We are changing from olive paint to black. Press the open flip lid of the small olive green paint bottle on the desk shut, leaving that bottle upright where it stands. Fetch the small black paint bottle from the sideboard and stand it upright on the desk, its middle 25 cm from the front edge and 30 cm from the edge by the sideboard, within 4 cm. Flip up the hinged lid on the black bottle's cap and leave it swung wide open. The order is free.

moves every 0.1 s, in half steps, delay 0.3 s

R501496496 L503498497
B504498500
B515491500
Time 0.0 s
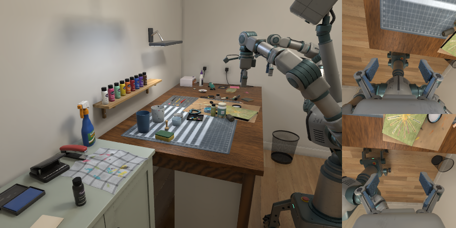C520 R662573625501600499524500597096e738543614 L592567531500600500524500597096e628543466

B529483500
R495504509 B540477501
B544474501
B543475500
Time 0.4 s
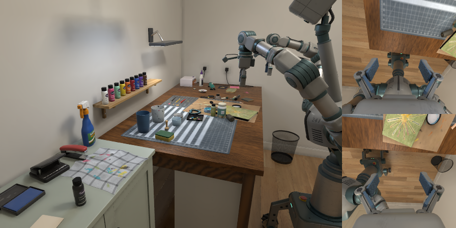C520 R659572627500600500523500597096e735543617 L589566533500600501524499597096e625543468

B535480500
B523488500
B509496500
hold
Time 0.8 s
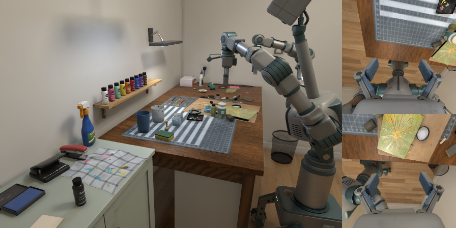C520 R642574645501600499523501597096e720543632 L572567550501600500524500597096e610543483

hold
hold
L497502503
hold
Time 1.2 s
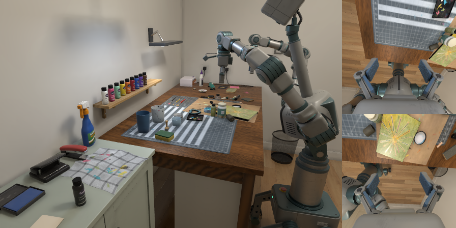C520 R640573646501600499523501597096e715543635 L570567552500600500524500597096e605542486

hold
hold
hold
hold
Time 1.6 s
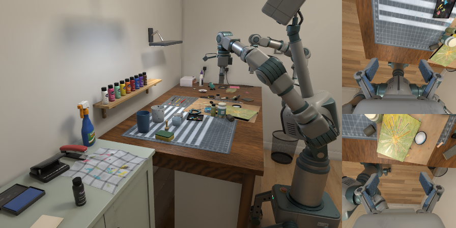C520 R639573646501600499523500597096e715543635 L569567552501600500524500597096e605543486

R485504495499506498460e475502513
R466516494497512495460e454506528
R444530491494518492460e433508536
R428536490492524491460e414506534
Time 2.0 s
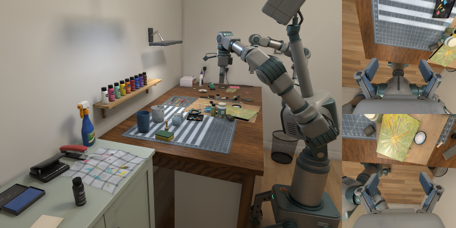C520 R639573647501600499524501597096e715543636 L569567552500600500524500597096e605543487

R420542488491528489475e404504527
R414544486491530489500e397508523
R412544486491532489500e395516522
R412546488491532489500e393528522
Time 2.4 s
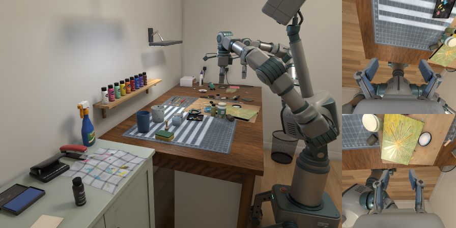C520 R626581645508600494539503592046e703544642 L569567552500600500524500597096e605543487

R414546488491530489500e393538522
R414546486489530488500e393540513
R412544486490532491500e396542506
R412544486490532491500e393552503
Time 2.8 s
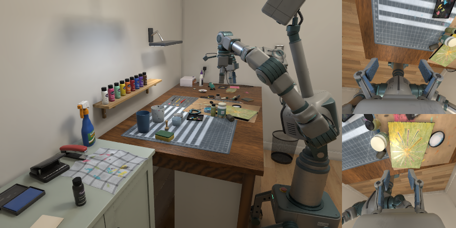C520 R606591643515598484559503580046e681547646 L569567552500600500524500597096e605543487

R412546486491530489500e394564499
R414548486491530489500e399566490
R430550489492526491500e416560487
R449550489495518494500e438556491
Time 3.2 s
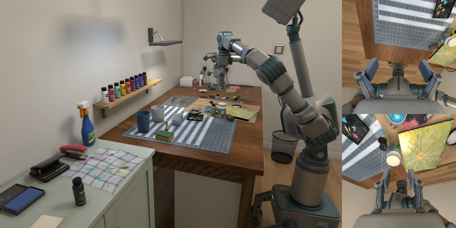C520 R587601641520594473577502564046e659556648 L569567552500600500524500597096e606543487

R475544492498510499500 L505496497
R493534496
R502516499499500502500
R503504497
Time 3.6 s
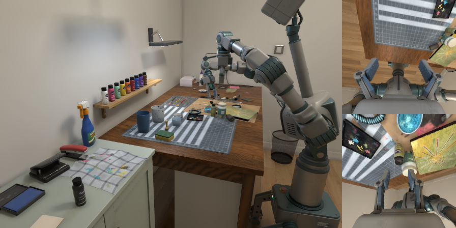C520 R573613639521591465586499551046e642568646 L569567552500600500524500597096e606542486

hold
hold
hold
hold
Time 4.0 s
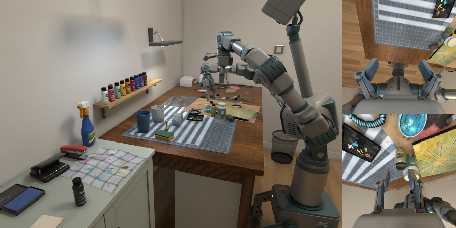C520 R572617639521591465586500550046e641571648 L569567552500600500524500597096e606542486

R503494497
R505492497
hold
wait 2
R501502502495500496500
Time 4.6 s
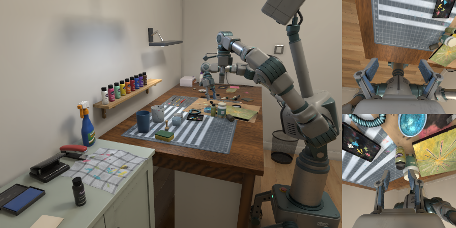C520 R573616639521591465586500550046e642571648 L569567552500600500524500597096e606542486

R500508508489500495500
R497512510488500492500
R498514508488500492500
R501516502488500492500
R504516499490500493500
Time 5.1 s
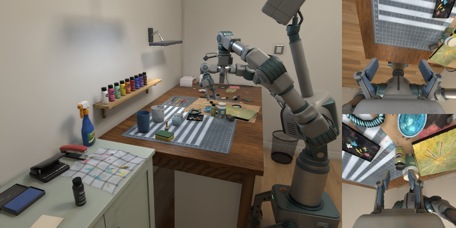C520 R572618640523589460587500550046e638574647 L569567552500600500524500597096e606542486

R505516497491500495500
R503514497491500495500
R503506497
hold
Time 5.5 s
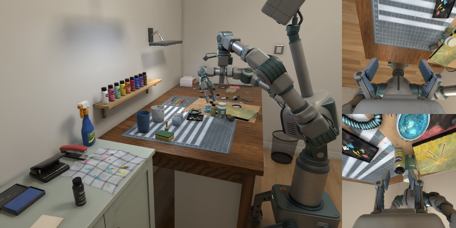C520 R572622642528584453586500550046e635578646 L569567552500600500524500597096e606542486

hold
R503496497500500500500
hold
hold
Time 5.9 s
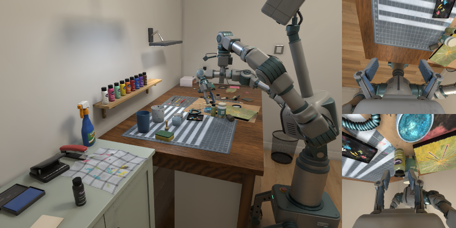C520 R572624641530581449586500550046e634580646 L569567552500600500524500597096e606542486

R503496497500500500476
hold
hold
hold
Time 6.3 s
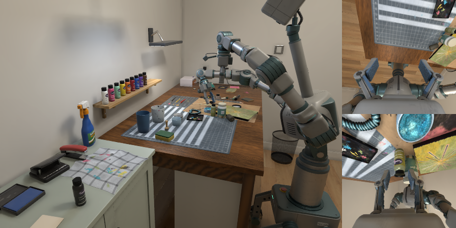C520 R572624641530581449586500550046e633581646 L569567552500600500524500597096e606542486

hold
R503496497500500500493
R503496497502500501504
R504496495507500504500
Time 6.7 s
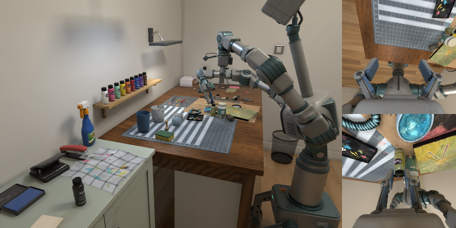C520 R572624641530581449586500550026e633581646 L569567552500600500524500597096e606542486

R506496495512500508500
R506496495519498512500
R504496495526498516500
R504494493530500518500
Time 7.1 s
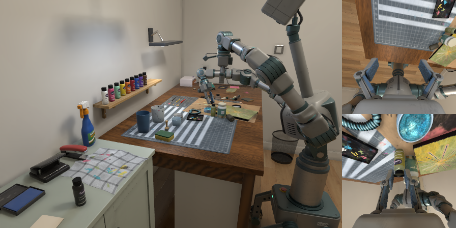C520 R572624641527584453586500550026e636578647 L569567552500600500524500597096e606542486

R504494493532500518500
R504494493532500518500
R506494494532500518500
R506496494532500518500
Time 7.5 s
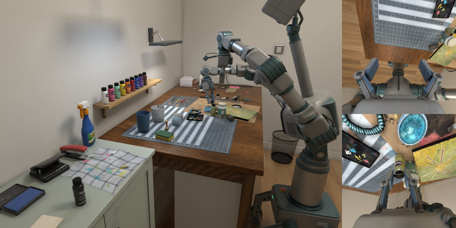C520 R573623640517594470586500551026e642572649 L569567552501600500524500597096e606542486

R504496493532500518500
R504496493532500518500
R506496494532500518500
R507496492532500518500
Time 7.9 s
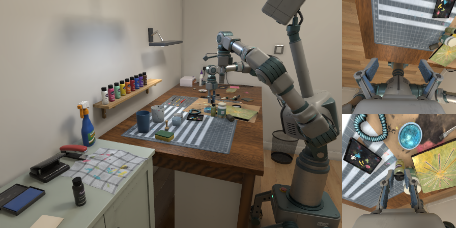C520 R573622639503600494586500551026e651565650 L569567552501600500524500597096e606542487

R507498492533500516500e509484492
R505498491533500516500e502498499
R504498493530500518500e498502499
R504500493530500518500e494500498
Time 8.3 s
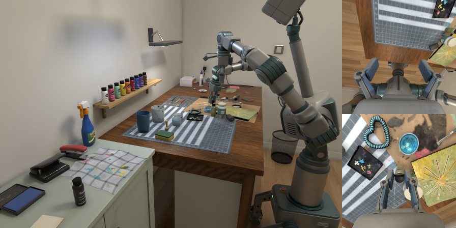C520 R574622638488598518586501551026e657559649 L569567552501600500524500597096e606543487

R506500494530502518500e490504499
R505500491532502518500e485502495
R504502493533500516500e481504494
R504502493531500516500e475514499
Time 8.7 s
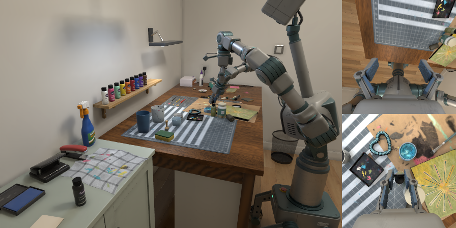C520 R575622637475588541586500551026e659558649 L569567552500600500524500597096e606543487

R504502493527502515500e474520503
R504502495520502510500e476520503
R501502496512500508500
R501502498505500504500
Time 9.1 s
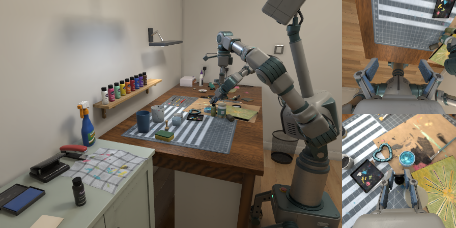C520 R576622635464571560586500551026e657559649 L569567552500600500524500597096e606542487

hold
hold
hold
R501496498500500500500
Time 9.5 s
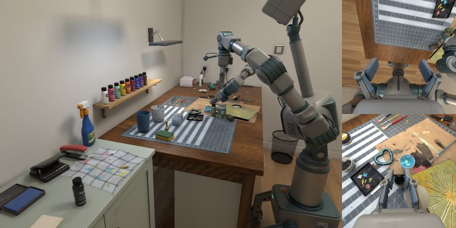C520 R576622635460564566586500551026e654561649 L569567552500600500524500597096e606542487

hold
hold
hold
hold
R502496499500500500516
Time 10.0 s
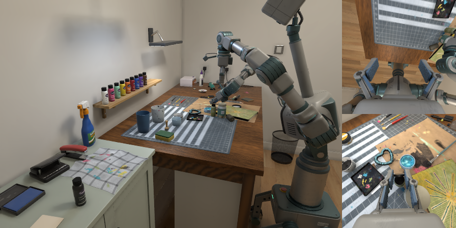C520 R576622635460563566586500552026e654561649 L569567552501600500524500597096e606543487

hold
hold
hold
hold
R503492497494502494500
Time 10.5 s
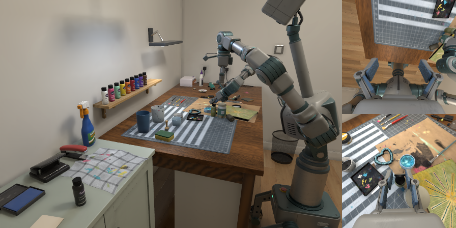C520 R576622635460564566586500552039e654561649 L569567552500600500524500597096e606542487

R506486495486504490500
R506478495479502487500
R506474495474500484500
R504472495472500483500
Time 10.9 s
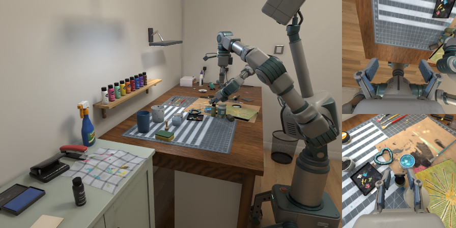C520 R576621635463567564586499551042e655560649 L569567552500600500524500597096e606542487

R502474494475500486500
R502480494480500490500
R503486497488500492500
R503492497495500496500
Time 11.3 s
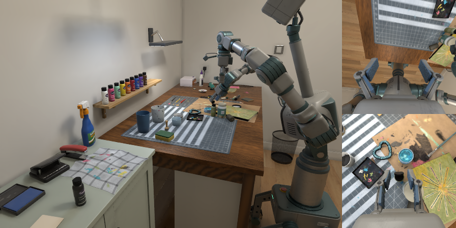C520 R577617634472582550586499550042e658560651 L569567552500600500524500597096e606542487

hold
R501496498
hold
R501496498498500499460
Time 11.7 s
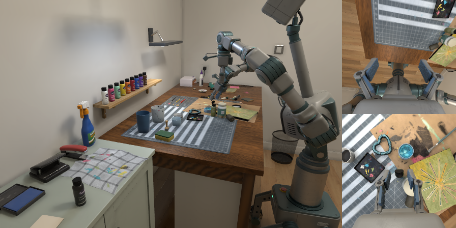C520 R577615634476587543586499551042e659561651 L569567552500600500524500597096e606542487

R500496500493500496460
R499496502488500492460
R499498504481500488470
R498498508475500486500
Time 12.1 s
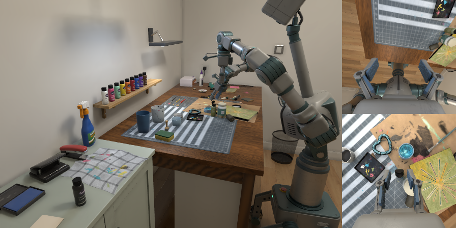C520 R577614634476588541586499550037e659561651 L569567552500600500524500597096e606542487

R496498507471500485500
R496496507469500484500
R496496507470500482500
R496498507474500484500
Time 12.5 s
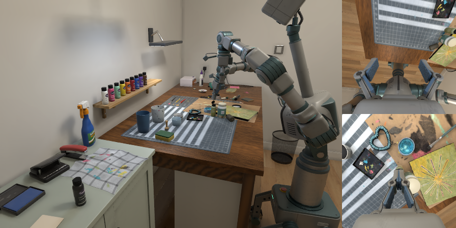C520 R576615635485595527586499551000e658563652 L569567552500600500524500597096e606542487

R497500503479500487500
R500502500486500491500
R504508493
R509516486498500499500
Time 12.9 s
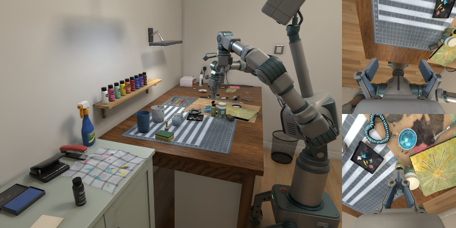C520 R574615637497600505586500551000e654566653 L569567552500600500524500597096e606542487

R512518483
R512518483
R511518485
R508516488
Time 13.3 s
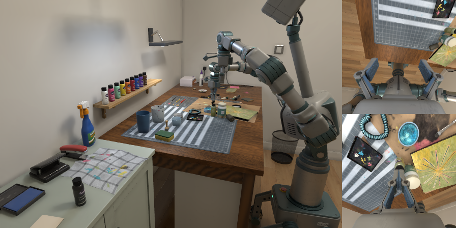C520 R575618636500600500586500551000e653568653 L569567552500600500524500597096e606542487

R505514491
R504512495
R502518499
R500522500
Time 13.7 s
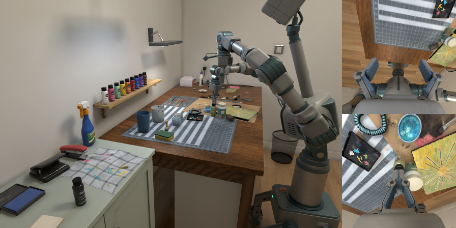C520 R577622633500600500586500551000e654569654 L569567552500600500524500597096e606542487

hold
hold
hold
R501498498499500498540e492508500
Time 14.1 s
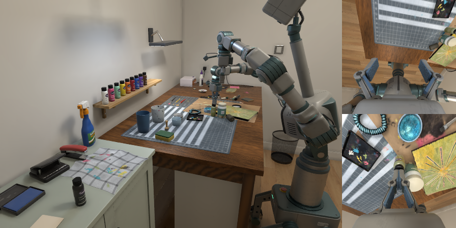C520 R577623633499600501586500551000e655569655 L570567552500600500524500597096e605542487

R501474496499500498540e491500495
R501436490500500500540e491484487
R503404478500500500525e491464474
R506410447500500500500e483460468
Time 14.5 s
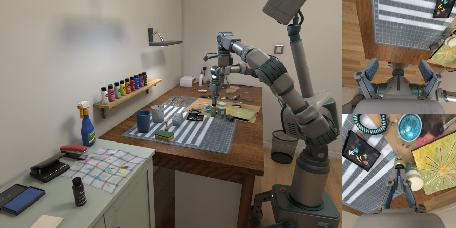C520 R577622633500600500586500551013e654569654 L569567552501600500523500597096e605543487

R502432419
R499448408
R500458412
R503468430
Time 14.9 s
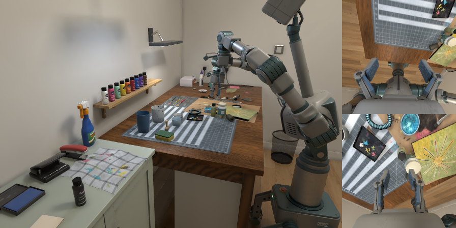C520 R577605625500600500586500551048e653563650 L570567552500600500524500597096e606542487

R504478453
R503488478
hold
hold
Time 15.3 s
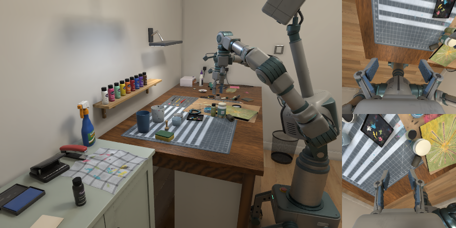C520 R577597609500600501586499551048e649556642 L569567552500600500524500597096e606542486

hold
B499501500
B494506500
B486513500
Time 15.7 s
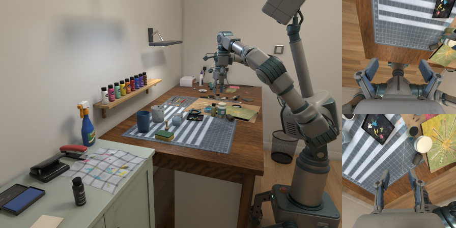C520 R577597607500600500586500551048e649555641 L569567552500600500524500597096e606542487

B481517500
B485513500
B494507500
R496504505 B500506500
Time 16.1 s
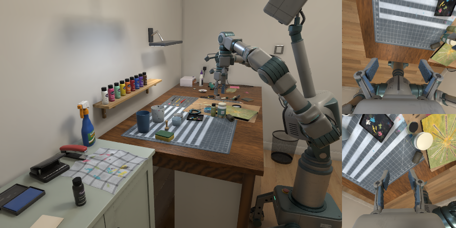C520 R580597604501600500586500551048e651555638 L572567549501600500524500597096e608542483

B502512499
B502520497
B502530496
B502538496
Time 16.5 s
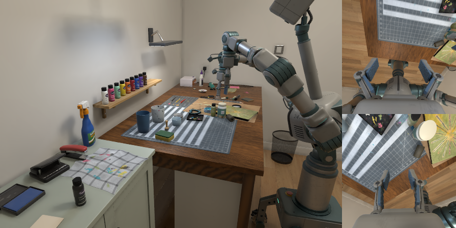C520 R581597598501600500586499551048e653555632 L573567543501600500524500597096e610542478

B503545495
B503550495
B504555494
B504558493
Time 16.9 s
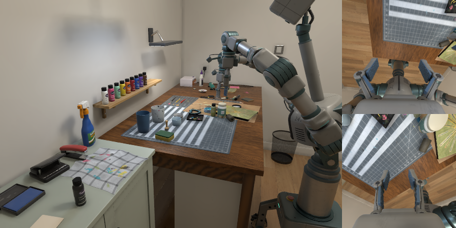C520 R579597587500600500587500550048e650554621 L570567532500600500525500597096e606542466

B504562493
B504565493
B504568493
B505570492
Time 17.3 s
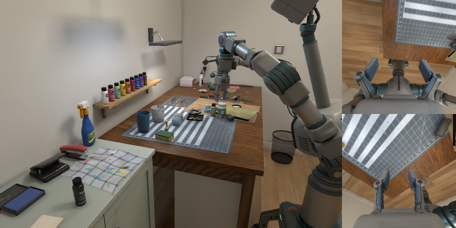C520 R572597565500600500588500548048e645554599 L563567510500600500527500596096e598542445

B505571492
B504570493
B504569493
B504566493
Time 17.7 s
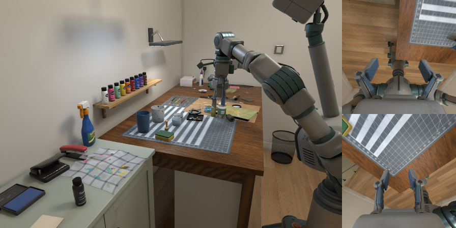C520 R564596539500600500589500546048e638554572 L554567485500600500529500596096e588542420

B504563493
B504559493
B504555494
B503549495
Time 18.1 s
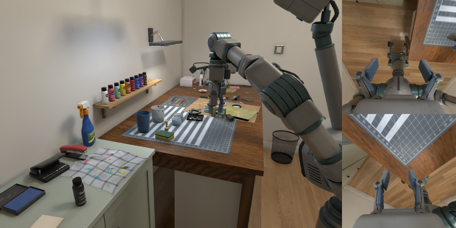C520 R556597513500600501590499544048e631555545 L544567459501600500531500595096e576542394

B503543495
B503537496
B502530497
B501522498
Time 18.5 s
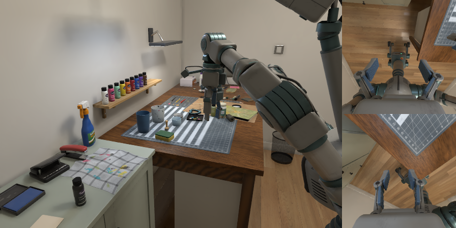C520 R548597493501600501591499542048e624555523 L536567439501600500533499595096e567542373

B501515498
B501507499
B505504500
B516508500
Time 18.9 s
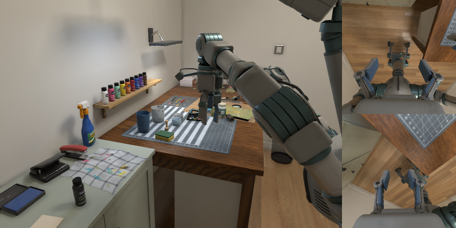C520 R545596483501600501591499541048e620555511 L531567429501600501533499594096e561542362

B530515499
B541520498
B547524498
B548525499
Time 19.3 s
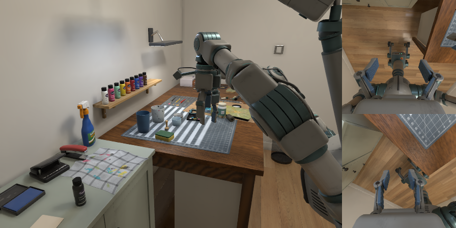C520 R541596484500600500591500541048e616555509 L528566430500600500534500594096e557542360

B544522499
B536516499
B523509500
hold
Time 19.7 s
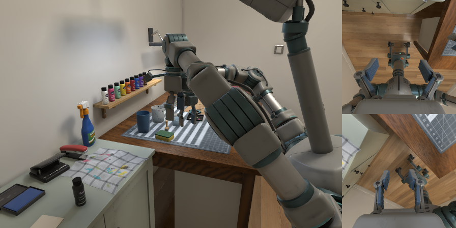C520 R517597480501600500591499541048e594554506 L503567426501600500534499594096e535542357

hold
hold
hold
hold
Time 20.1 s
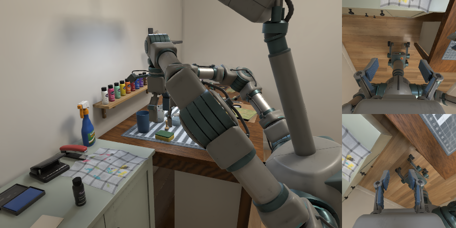C520 R508597479501600501591499541048e583555505 L494567425501600500534499594096e524542357

R497498495
hold
hold
hold
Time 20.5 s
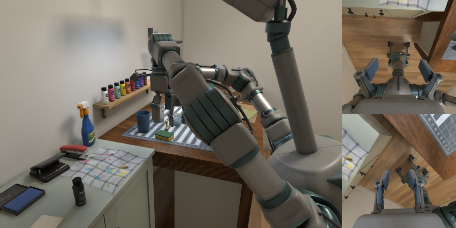C520 R509597480500600500591500541048e584555505 L495567426501600500534500594096e524542357

hold
L490508491503500505474
L475520480505500512500
L457534470507500519500
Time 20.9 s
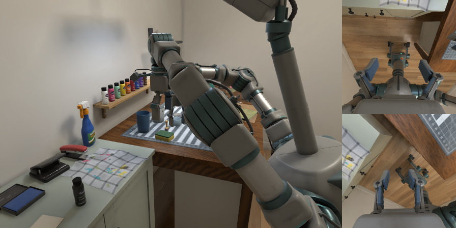C520 R509597480500600500591500541048e584555505 L495567426500600500534500594096e524542357

L442544463509500524500
L435552459510500528500e462526432
L433554459510502528500e450544430
L431556458510502528500e448554432
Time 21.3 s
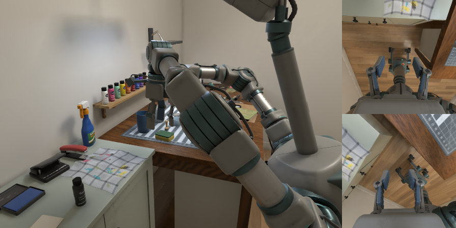C520 R509597480500600500591500541048e584555505 L486575421487599505534500594070e520543345

L431554458512500531500e455554434
L433554459512500531500
L433554459510500530500
L433554459510500530500
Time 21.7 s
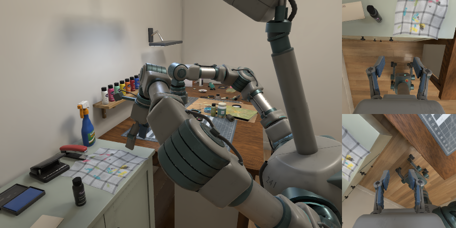C520 R509597480500600500591500541048e584555505 L472586413469594512534500594070e513550333

L433554459512500529500
L437552460510500528500
L442546463509500526500
L458532473507502519500
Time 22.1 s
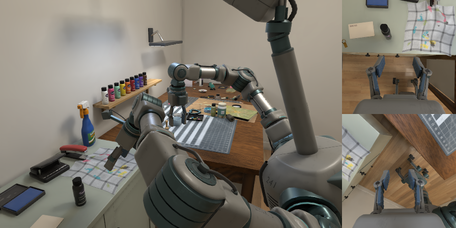C520 R509597480500600500591500541048e584555505 L457598405448583519534500594070e508558319

L474520482505500512500
L488508490502500507500
hold
hold
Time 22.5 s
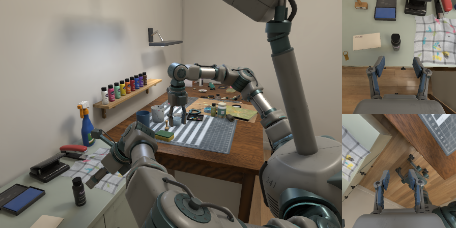C520 R509597480500600500591499541048e584555505 L445608398435572524535500594070e506567309

hold
hold
hold
L502494499
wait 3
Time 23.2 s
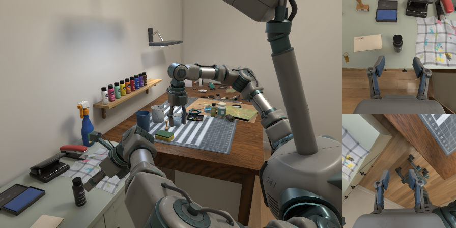C520 R509597480500600500591499541048e584555505 L444608397434571524535500594070e506568308

L487510502e493502515
L469522507500498500500
L452536513
L447544517
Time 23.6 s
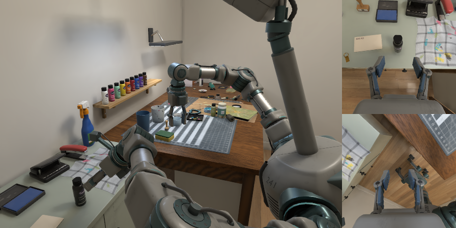C520 R509597480500600500591499541048e584555505 L444608397434571525535500594070e506568308

L449546516501500502500
L460540513
L470532510
L477524508
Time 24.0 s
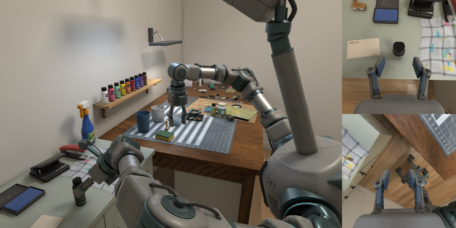C520 R509597480500600500591499541048e584555505 L433617401434571524534500594070e502571313

L488512505
hold
L502496499
hold
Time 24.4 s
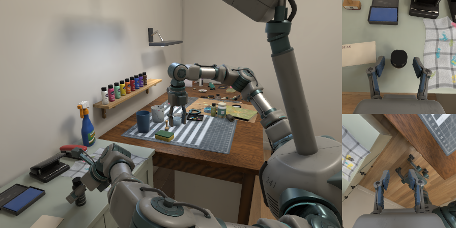C520 R509597480500600500591499541048e584555505 L426625403433571524534500594070e499576318

L502496499500500500460
hold
L502496501
hold
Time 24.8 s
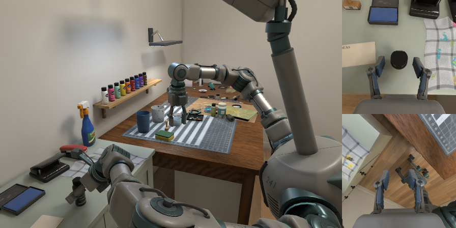C520 R509597480500600500591500541048e584555505 L426625403433570524534500594070e499576318

hold
hold
hold
L502498499500500500493
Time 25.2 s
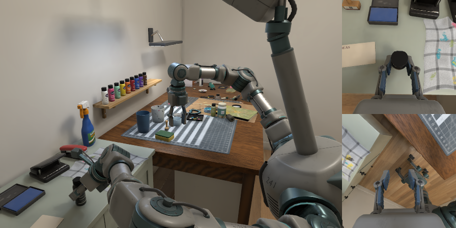C520 R509597480500600500591499541048e584555505 L426625403433571524534500594034e499576319

L502494499500500500504
L502478499
L502458499
L509438497
L525428495e513470500
L552436487e520466483
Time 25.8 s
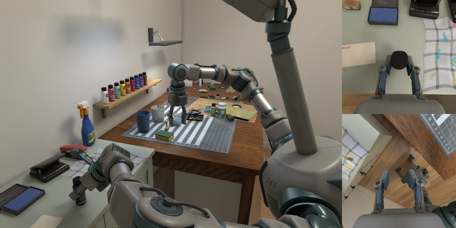C520 R509597480500600500591499541048e584555505 L426623403433571524534500594034e499576318

L579452480e522472469
L593466476e524478461
L597470477
L592474478
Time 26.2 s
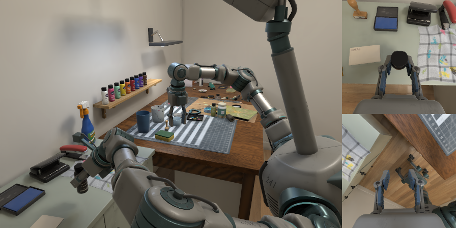C520 R509597480500600500591500541048e584555505 L432610402433570524534500594034e503569315

L586476480
L565482486
L543486490e497512491
L522492496
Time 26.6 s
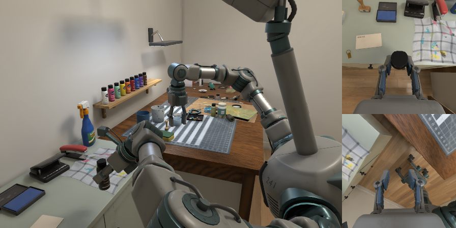C520 R509597480500600500591499541048e584555505 L452604397433570524534500594034e509564306

L509498499
hold
hold
R502496499 B499500500
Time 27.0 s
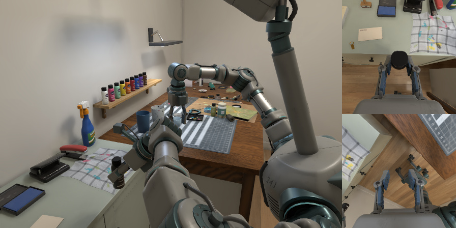C520 R509597480500600500591499541048e584555505 L462601395433570524534500594034e510565302

B492497500
B479491500
B466484500
B456479500
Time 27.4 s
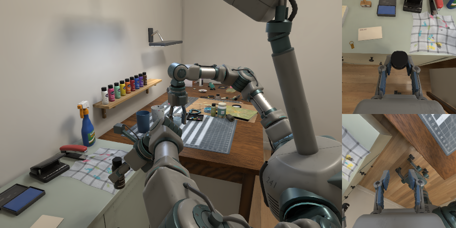C520 R509597479501600500591499541048e584555505 L462601395433571524534500594034e510565302

B451477500
B452478500
B459481500
B470487500
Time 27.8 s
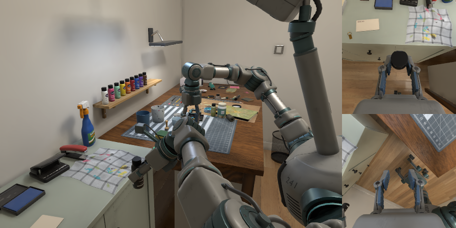C520 R526596480500600501591499541048e599555507 L480601396433570524534500594034e525564304

B484494500
B496497500
B501492500
B501482500
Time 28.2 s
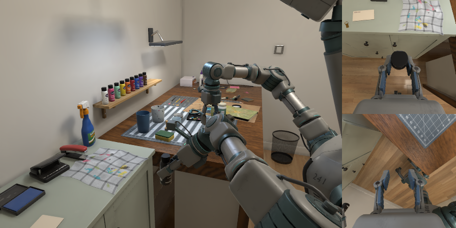C520 R545596483500600500591500541048e618555508 L499600398433570524534501594034e545565305

B500472500
B500463500
B500455500
L503496509 B500449500
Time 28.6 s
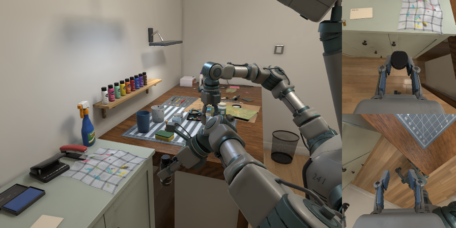C520 R545596485501600501591499541048e620555511 L498602400434571525534499594034e547565308

B499445500
B499441500
B500437500
B500434500
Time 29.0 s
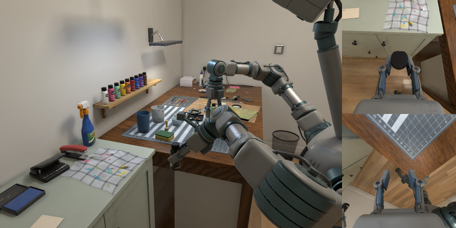C520 R553597506500600500591499541048e628555530 L506601422433570524534500594034e553564327

B500432500
B500431500
B500431500
B499433499
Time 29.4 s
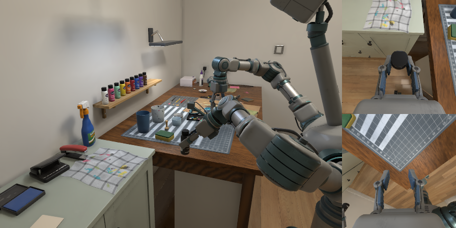C520 R563597533500600500591499541048e637555555 L516601448433570524534500594034e563564352

B499436499
B500441500
B500446500
B500453500
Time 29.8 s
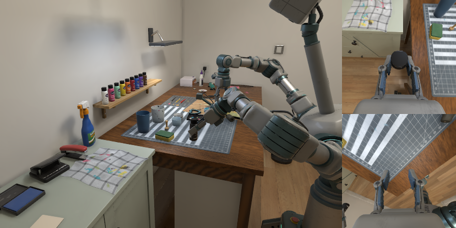C520 R573597561500600500591500541048e647555583 L527601476433570524534500594034e573565380

B500459500
B500467500
B500475500
B500484499
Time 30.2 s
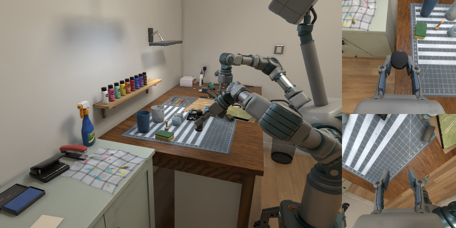C520 R581597583500600500591500541048e655555606 L535601498433570524534500594034e582565403

B500493499
hold
hold
R501496496500488500500 L508502507500508500500
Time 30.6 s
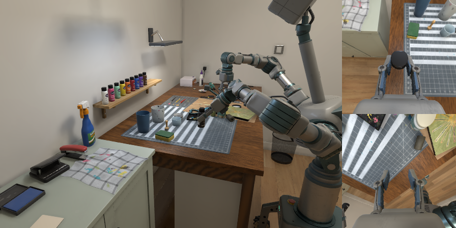C520 R585597592500600500591500541048e659554616 L538601507433570524534500594034e586565413

R503498503500472500500 L518504524500516500500
R505500506500458500500 L526508539500524500500
R503498503500448500500 L532514547500530500500
R502496501500442500500 L535516550500534500500
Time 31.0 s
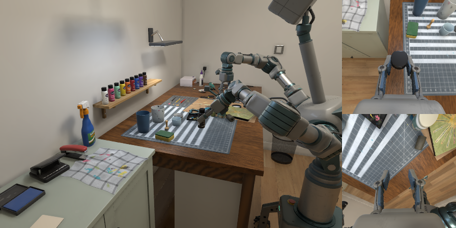C520 R584596591500600500588499547048e659555617 L538602507434570527538500593034e585565413

R502496499500440500500 L534518552500536500500
R502498499500440500500 L534516552502538501500e486512517
R502498499500440500500e485520508 L536518553502538501500
R502498499500442500500 L537516551502538501500
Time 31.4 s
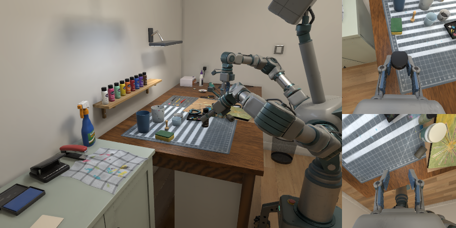C520 R585596592500600500563500578048e659557618 L545605518442571541558500582034e583567416

R502498499500442500500 L537518551501536498500
R501496498500442500500 L537518551501536498500
R501498498500442500500 L537516551502538501500
R502498499500440500500 L537516551502538501500
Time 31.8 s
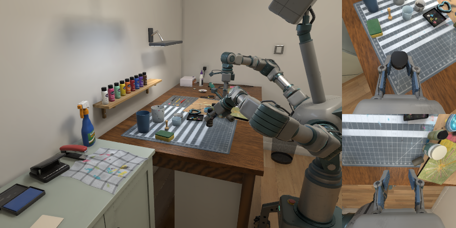C520 R585597592500600500523500597048e658560620 L552610530456570556578500562034e580570419

R502496499500440500500e488518505 L537516551500536500500
R502496499499442502500 L535516550500536500500
R502498499502442501500 L535518550502536501500e481526542
R503498497502440501500 L537518549502536501500e483524543
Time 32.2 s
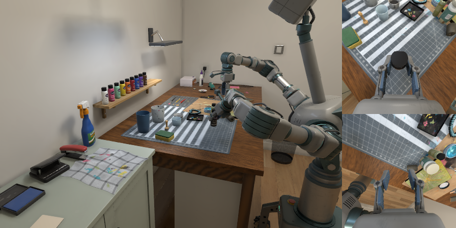C520 R585597592500600500478500597048e657561621 L560614542473571566593500538034e577574425

R501496496500440500500 L534520546502534501500
R502496499500442500500 L527532535501528498500
R502496499500442500500 L518548522500518500500
R501498498500440500500 L510552509502508501500
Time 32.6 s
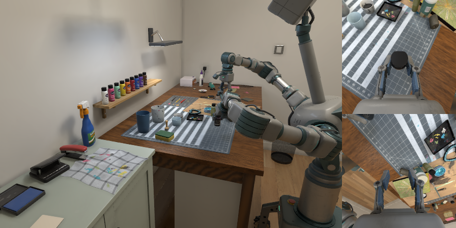C520 R585597591500600500437500578048e656564622 L568619553492571570599500511034e573578434

R501498498500440500500 L506550500
R503496497500442500500e495498496 L504538495500500500500
R503496497500444500500 L501526496
R503494497501452502500 L503518497
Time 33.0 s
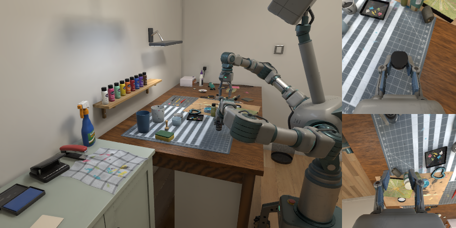C520 R584597592500600499409500542048e655566623 L571630558500570571600500500034e570585439

R501498498502466501500 L501516498
R501498498500482500500 L501508498
hold
hold
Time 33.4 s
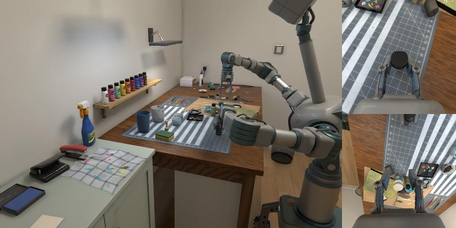C520 R585597592500600500400500502048e655566623 L571637558500570571600500500034e569589439

hold
hold
L501498498500500500500
hold
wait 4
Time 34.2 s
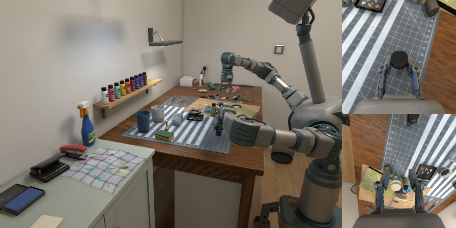C520 R585597592500600499400500500048e655566623 L571637558500570571600500500034e569589439

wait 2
R499498496 L502496499500500500524
R495506484494500500500
R485516468487500500500 L501496496
R473530450479500500500 L502492488
R464540434473500500500 L502486480
R460546425468500501500 L501476469498500499500
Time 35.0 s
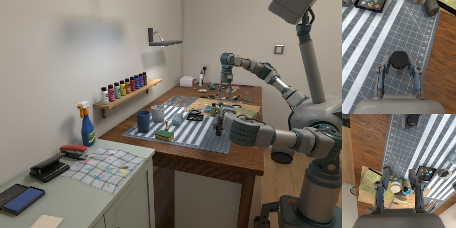C520 R583599589500600495400500500048e653567622 L571637558500570571600500500058e569589439

R459548423466500500500 L501468463
R465546431470502501500e458548493 L502466461
R476544442479502502500 L503468463e502520465
R489540461487500500500 L502474471e496546478
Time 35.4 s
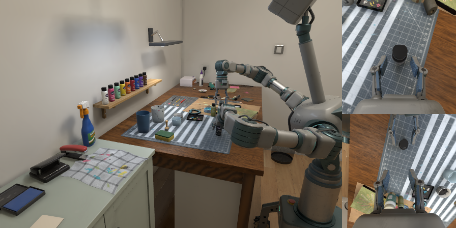C520 R575608576500597476400500500048e648571621 L570633553500571571600500500058e570588436

R496532478 L503482478e493558488
R501518490 L502488488e495540496
hold
hold
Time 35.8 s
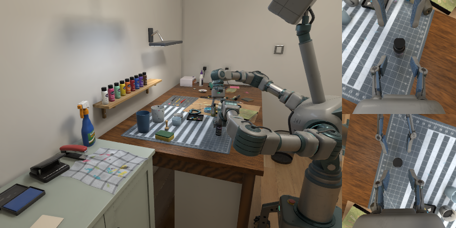C520 R570617565501593463400501501048e641579620 L571627546500571571600500500058e570592428

hold
hold
hold
R502498501
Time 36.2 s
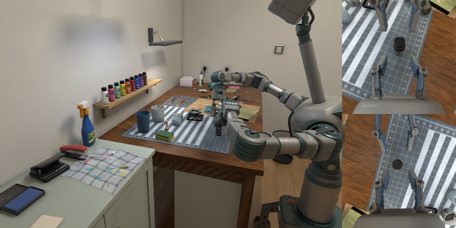C520 R570619564500593463400501501048e641580621 L570627545500571571600500500058e570596427

R502498501 L502498501
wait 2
L502498499
hold
R503504497 L502498501500500500460e496520505
R507516490499500502500 L503496503500500500460e493540515
R509524486499502502500 L501496504500500500460e493542515
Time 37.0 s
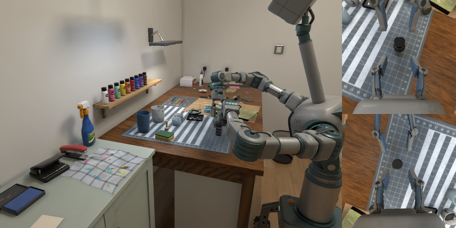C520 R570619565500593463400501501048e641580621 L570627545500571571600500500058e570596427

R507528485 L499496504500500500460e496520511
R504526487 L501494504500500500470e497510510
R504522487 L503494505e497516510
R503514490 Le497520510
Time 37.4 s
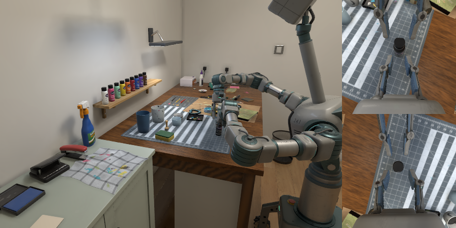C520 R571624562499593462400500502048e641582622 L570627546500571570600500500009e569602429

hold
R502500499
hold
hold
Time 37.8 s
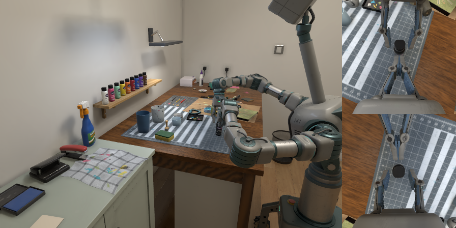C520 R572628560499593462400500502048e641584622 L570627546500571570600500500000e569604430

R502496499502500501460
R502496499502500501460
R502496499500500500460
R502496499500500500468
hold
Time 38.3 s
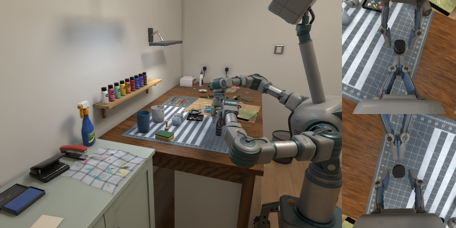C520 R572628560499593463400500502046e641583622 L570627547500571570600500500000e569604430

hold
hold
hold
R500498500 L502496501
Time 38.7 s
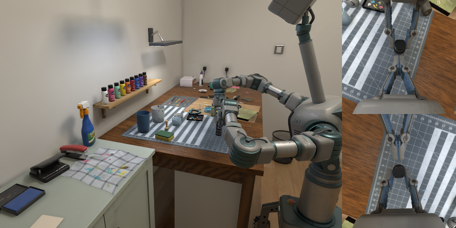C520 R572628560499593463400500502027e641583622 L570627546500571570600500500000e569604430

R500502500 L501496502502498501500
R502504499 L503498505502496501500
R502508499 L503498505500496500500
R502510499 L503498505500496500500
R502514499 L501498504500496500500
R502516499 L502498507500496500500
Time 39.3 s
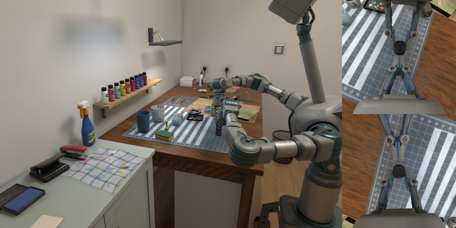C520 R572628560499593463400499502027e641583622 L570627547499571571600500502000e569604431

R502520499 L500496506500496500500
R502522499 L501496504500496500500
R502526499 L501498504500494500500
R502528499 L500498506
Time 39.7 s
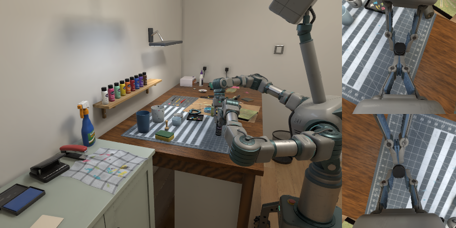C520 R572628560498593462400499502027e641584622 L571627549497571571600500505000e568604432

R502532499 L498498506
R502534499 L496498505
R502538499 L498498506
L498498508
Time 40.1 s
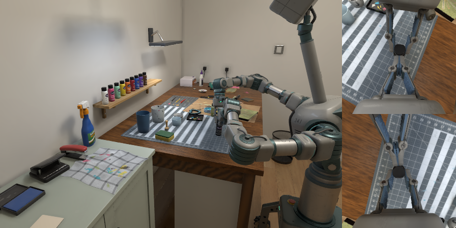C520 R572628560498592461400499502027e641584622 L571626550495571571600500508000e568604433

R502540499505500497500
hold
hold
L499494504
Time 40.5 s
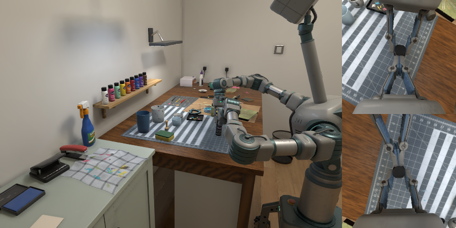C520 R572628561498592461400499502027e641584622 L571626550495571570600500508000e568604434

L499492504
L499488504502500501500
L498484506
L500480508
L500478508
L499482510
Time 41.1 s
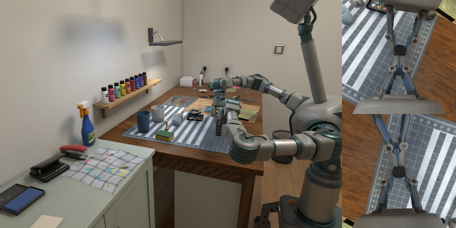C520 R572628561498592460400499502027e641585622 L571626550495571570600500508000e568603435

L499480510
R502540494 L499478510
L499476510
R502540492 L499474510
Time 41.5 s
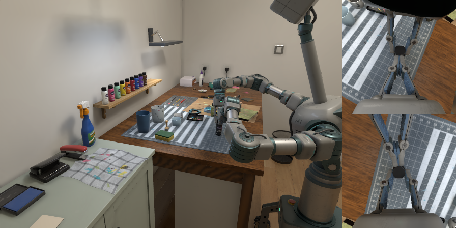C520 R572628561498592461400498502027e642584623 L571625551495572569600500508000e568602435

L498492508
L498494508
R502538499 L498492506
R502532499
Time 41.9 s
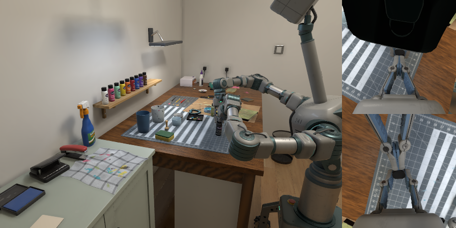C520 R572628560498592461400498502027e641584622 L571621552494570571600500508000e568601436

R502524499
R502516499
R502510499 L499498502
hold
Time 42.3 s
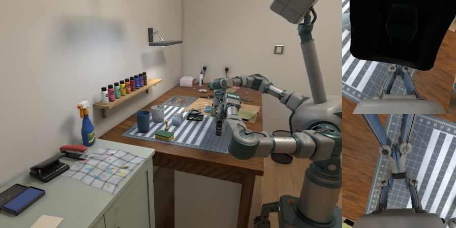C520 R572628560498592461400499502027e641584622 L571620553495570571600500508000e568600437

hold
hold
hold
R502512499496500499517
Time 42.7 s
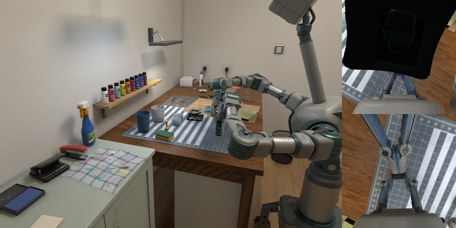C520 R572628560499592462400499502027e641584622 L570620553495570571600500508000e568600437

R503516497487500500500
R503522497479500500500
R501522496471500499500e508530515 L502498499
R504516495466500500500e510530516
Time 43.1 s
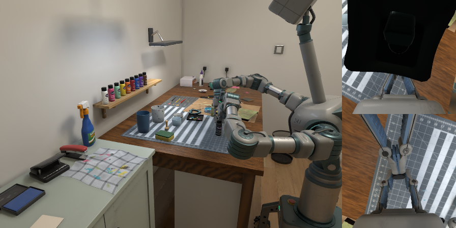C520 R572628560499592461400499502027e641584622 L570620553495570571600500508000e568600437

R504514495466500502500e510536516
R501516496466500502500e509536513
R501514498468500501500
R503510497477500499500
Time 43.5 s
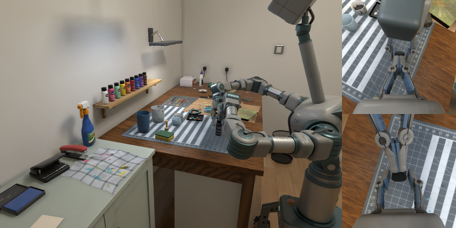C520 R572633560499582443400500502044e644590626 L571619553495570571600500508000e568600437

R501506498485500500500e498518501
R501502498491500501500
hold
L502496499
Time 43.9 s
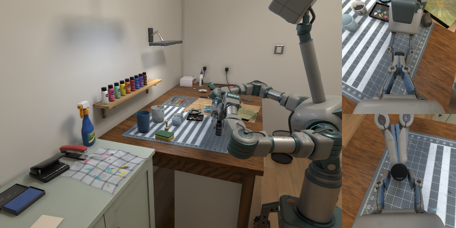C520 R572636559499567426400500502044e647597629 L571619553495570571600500508000e568600437

hold
hold
hold
R501500496 L501500496
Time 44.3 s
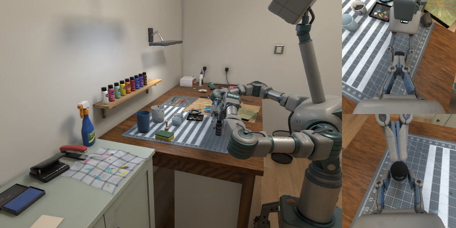C520 R572636559498564423400499502044e648597630 L571619553495570571600500508000e568600437

hold
hold
hold
R502498499501500498484
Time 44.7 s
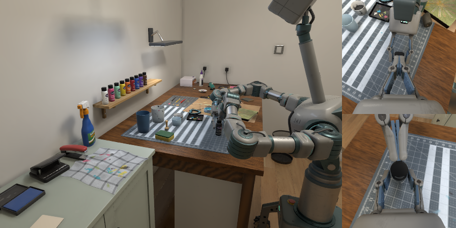C520 R572636559498564423400499502044e648598630 L571619553495570571600500508000e568600437

hold
hold
R501498496
hold
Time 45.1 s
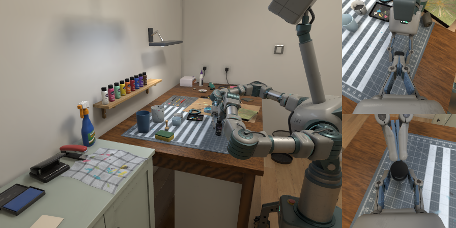C520 R572637559498564423400500502044e647598630 L571620553495570571600500508000e568600437

hold
R501498498500500500490 L503496505500498500500
L504492514
L504492522498498501500
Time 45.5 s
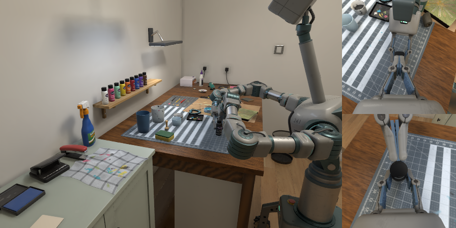C520 R572637559499564424400500502034e647597630 L571620553495570571600500508000e568600437

L503496526
L503502526500500500500
L501504525
L501500523
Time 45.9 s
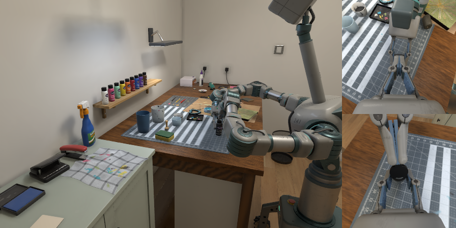C520 R572637559499564423400500502034e647598630 L571618555493571570600500509000e567598440

L504502522
L502502515
L500498506
hold
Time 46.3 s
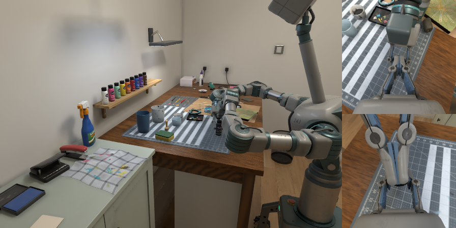C520 R572637559499564423400500502034e647598630 L571619561494571570600500509000e567598446

hold
hold
hold
hold
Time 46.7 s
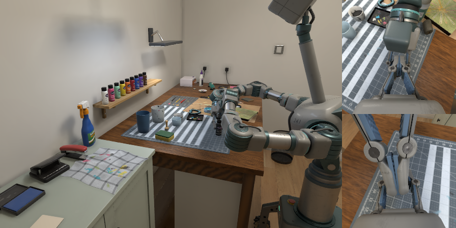C520 R572637559499564423400500502034e647598630 L571619564494571570600500509000e567598448

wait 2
R503498497500500500538 L501486490500500500540
R502496499 L500476479500500500540
R502490513 L501468463500498500540
R502476528 L501462448498494499540
R502454540502500501500 L500460437496492499540e507474456
R502436547506500502500 L501462429494490498527
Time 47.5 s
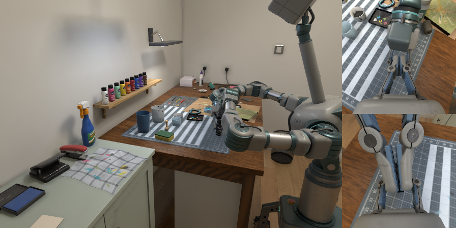C520 R572637559499564423400500502043e647598630 L571617562494571570600500509007e567598446

R503422545506500500500 L498462424492488500500
R502414540507500498500 L498462426492488500500
R501414538508500500500 L500464433494490498500
R501422532508500500500 L501470442494492498500
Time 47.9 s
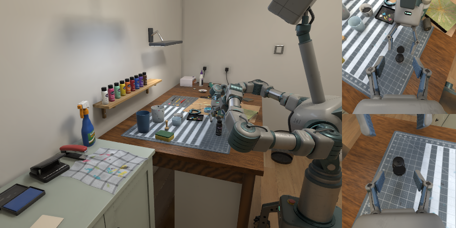C520 R572628568498566425400499502072e650594631 L571609549490573568599500515072e569592436

R501440523506500500500 L501478456496494499500
R502460515 L501484471
R502480507 L500492485498498499500
hold
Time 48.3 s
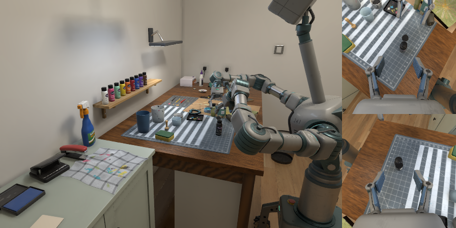C520 R572611576498570428400499502072e651585630 L570602535485576564597500523072e572588425

hold
hold
hold
R502496499
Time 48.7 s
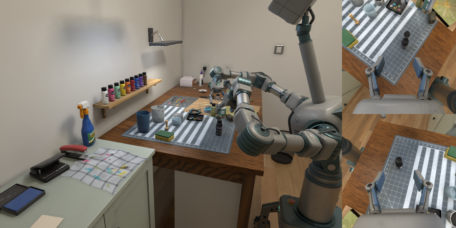C520 R572606579498571429400500502072e651583629 L570601531484576562597500525072e573588423

hold
hold
hold
hold
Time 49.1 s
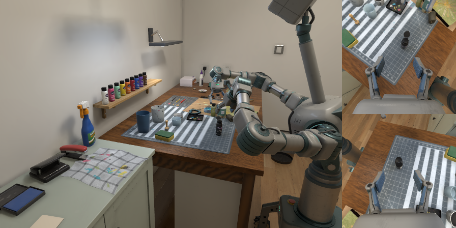C520 R572606579498571429400500502072e651583629 L570601531484576562597500525072e573588423

hold
R501496498
hold
hold
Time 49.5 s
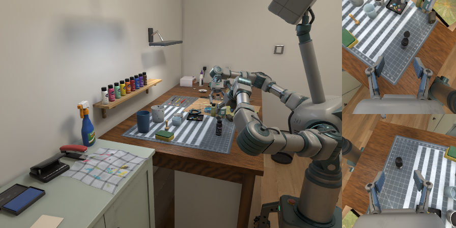C520 R572606579498570429400499502072e651583629 L570601531484576562597500525072e573588423

done
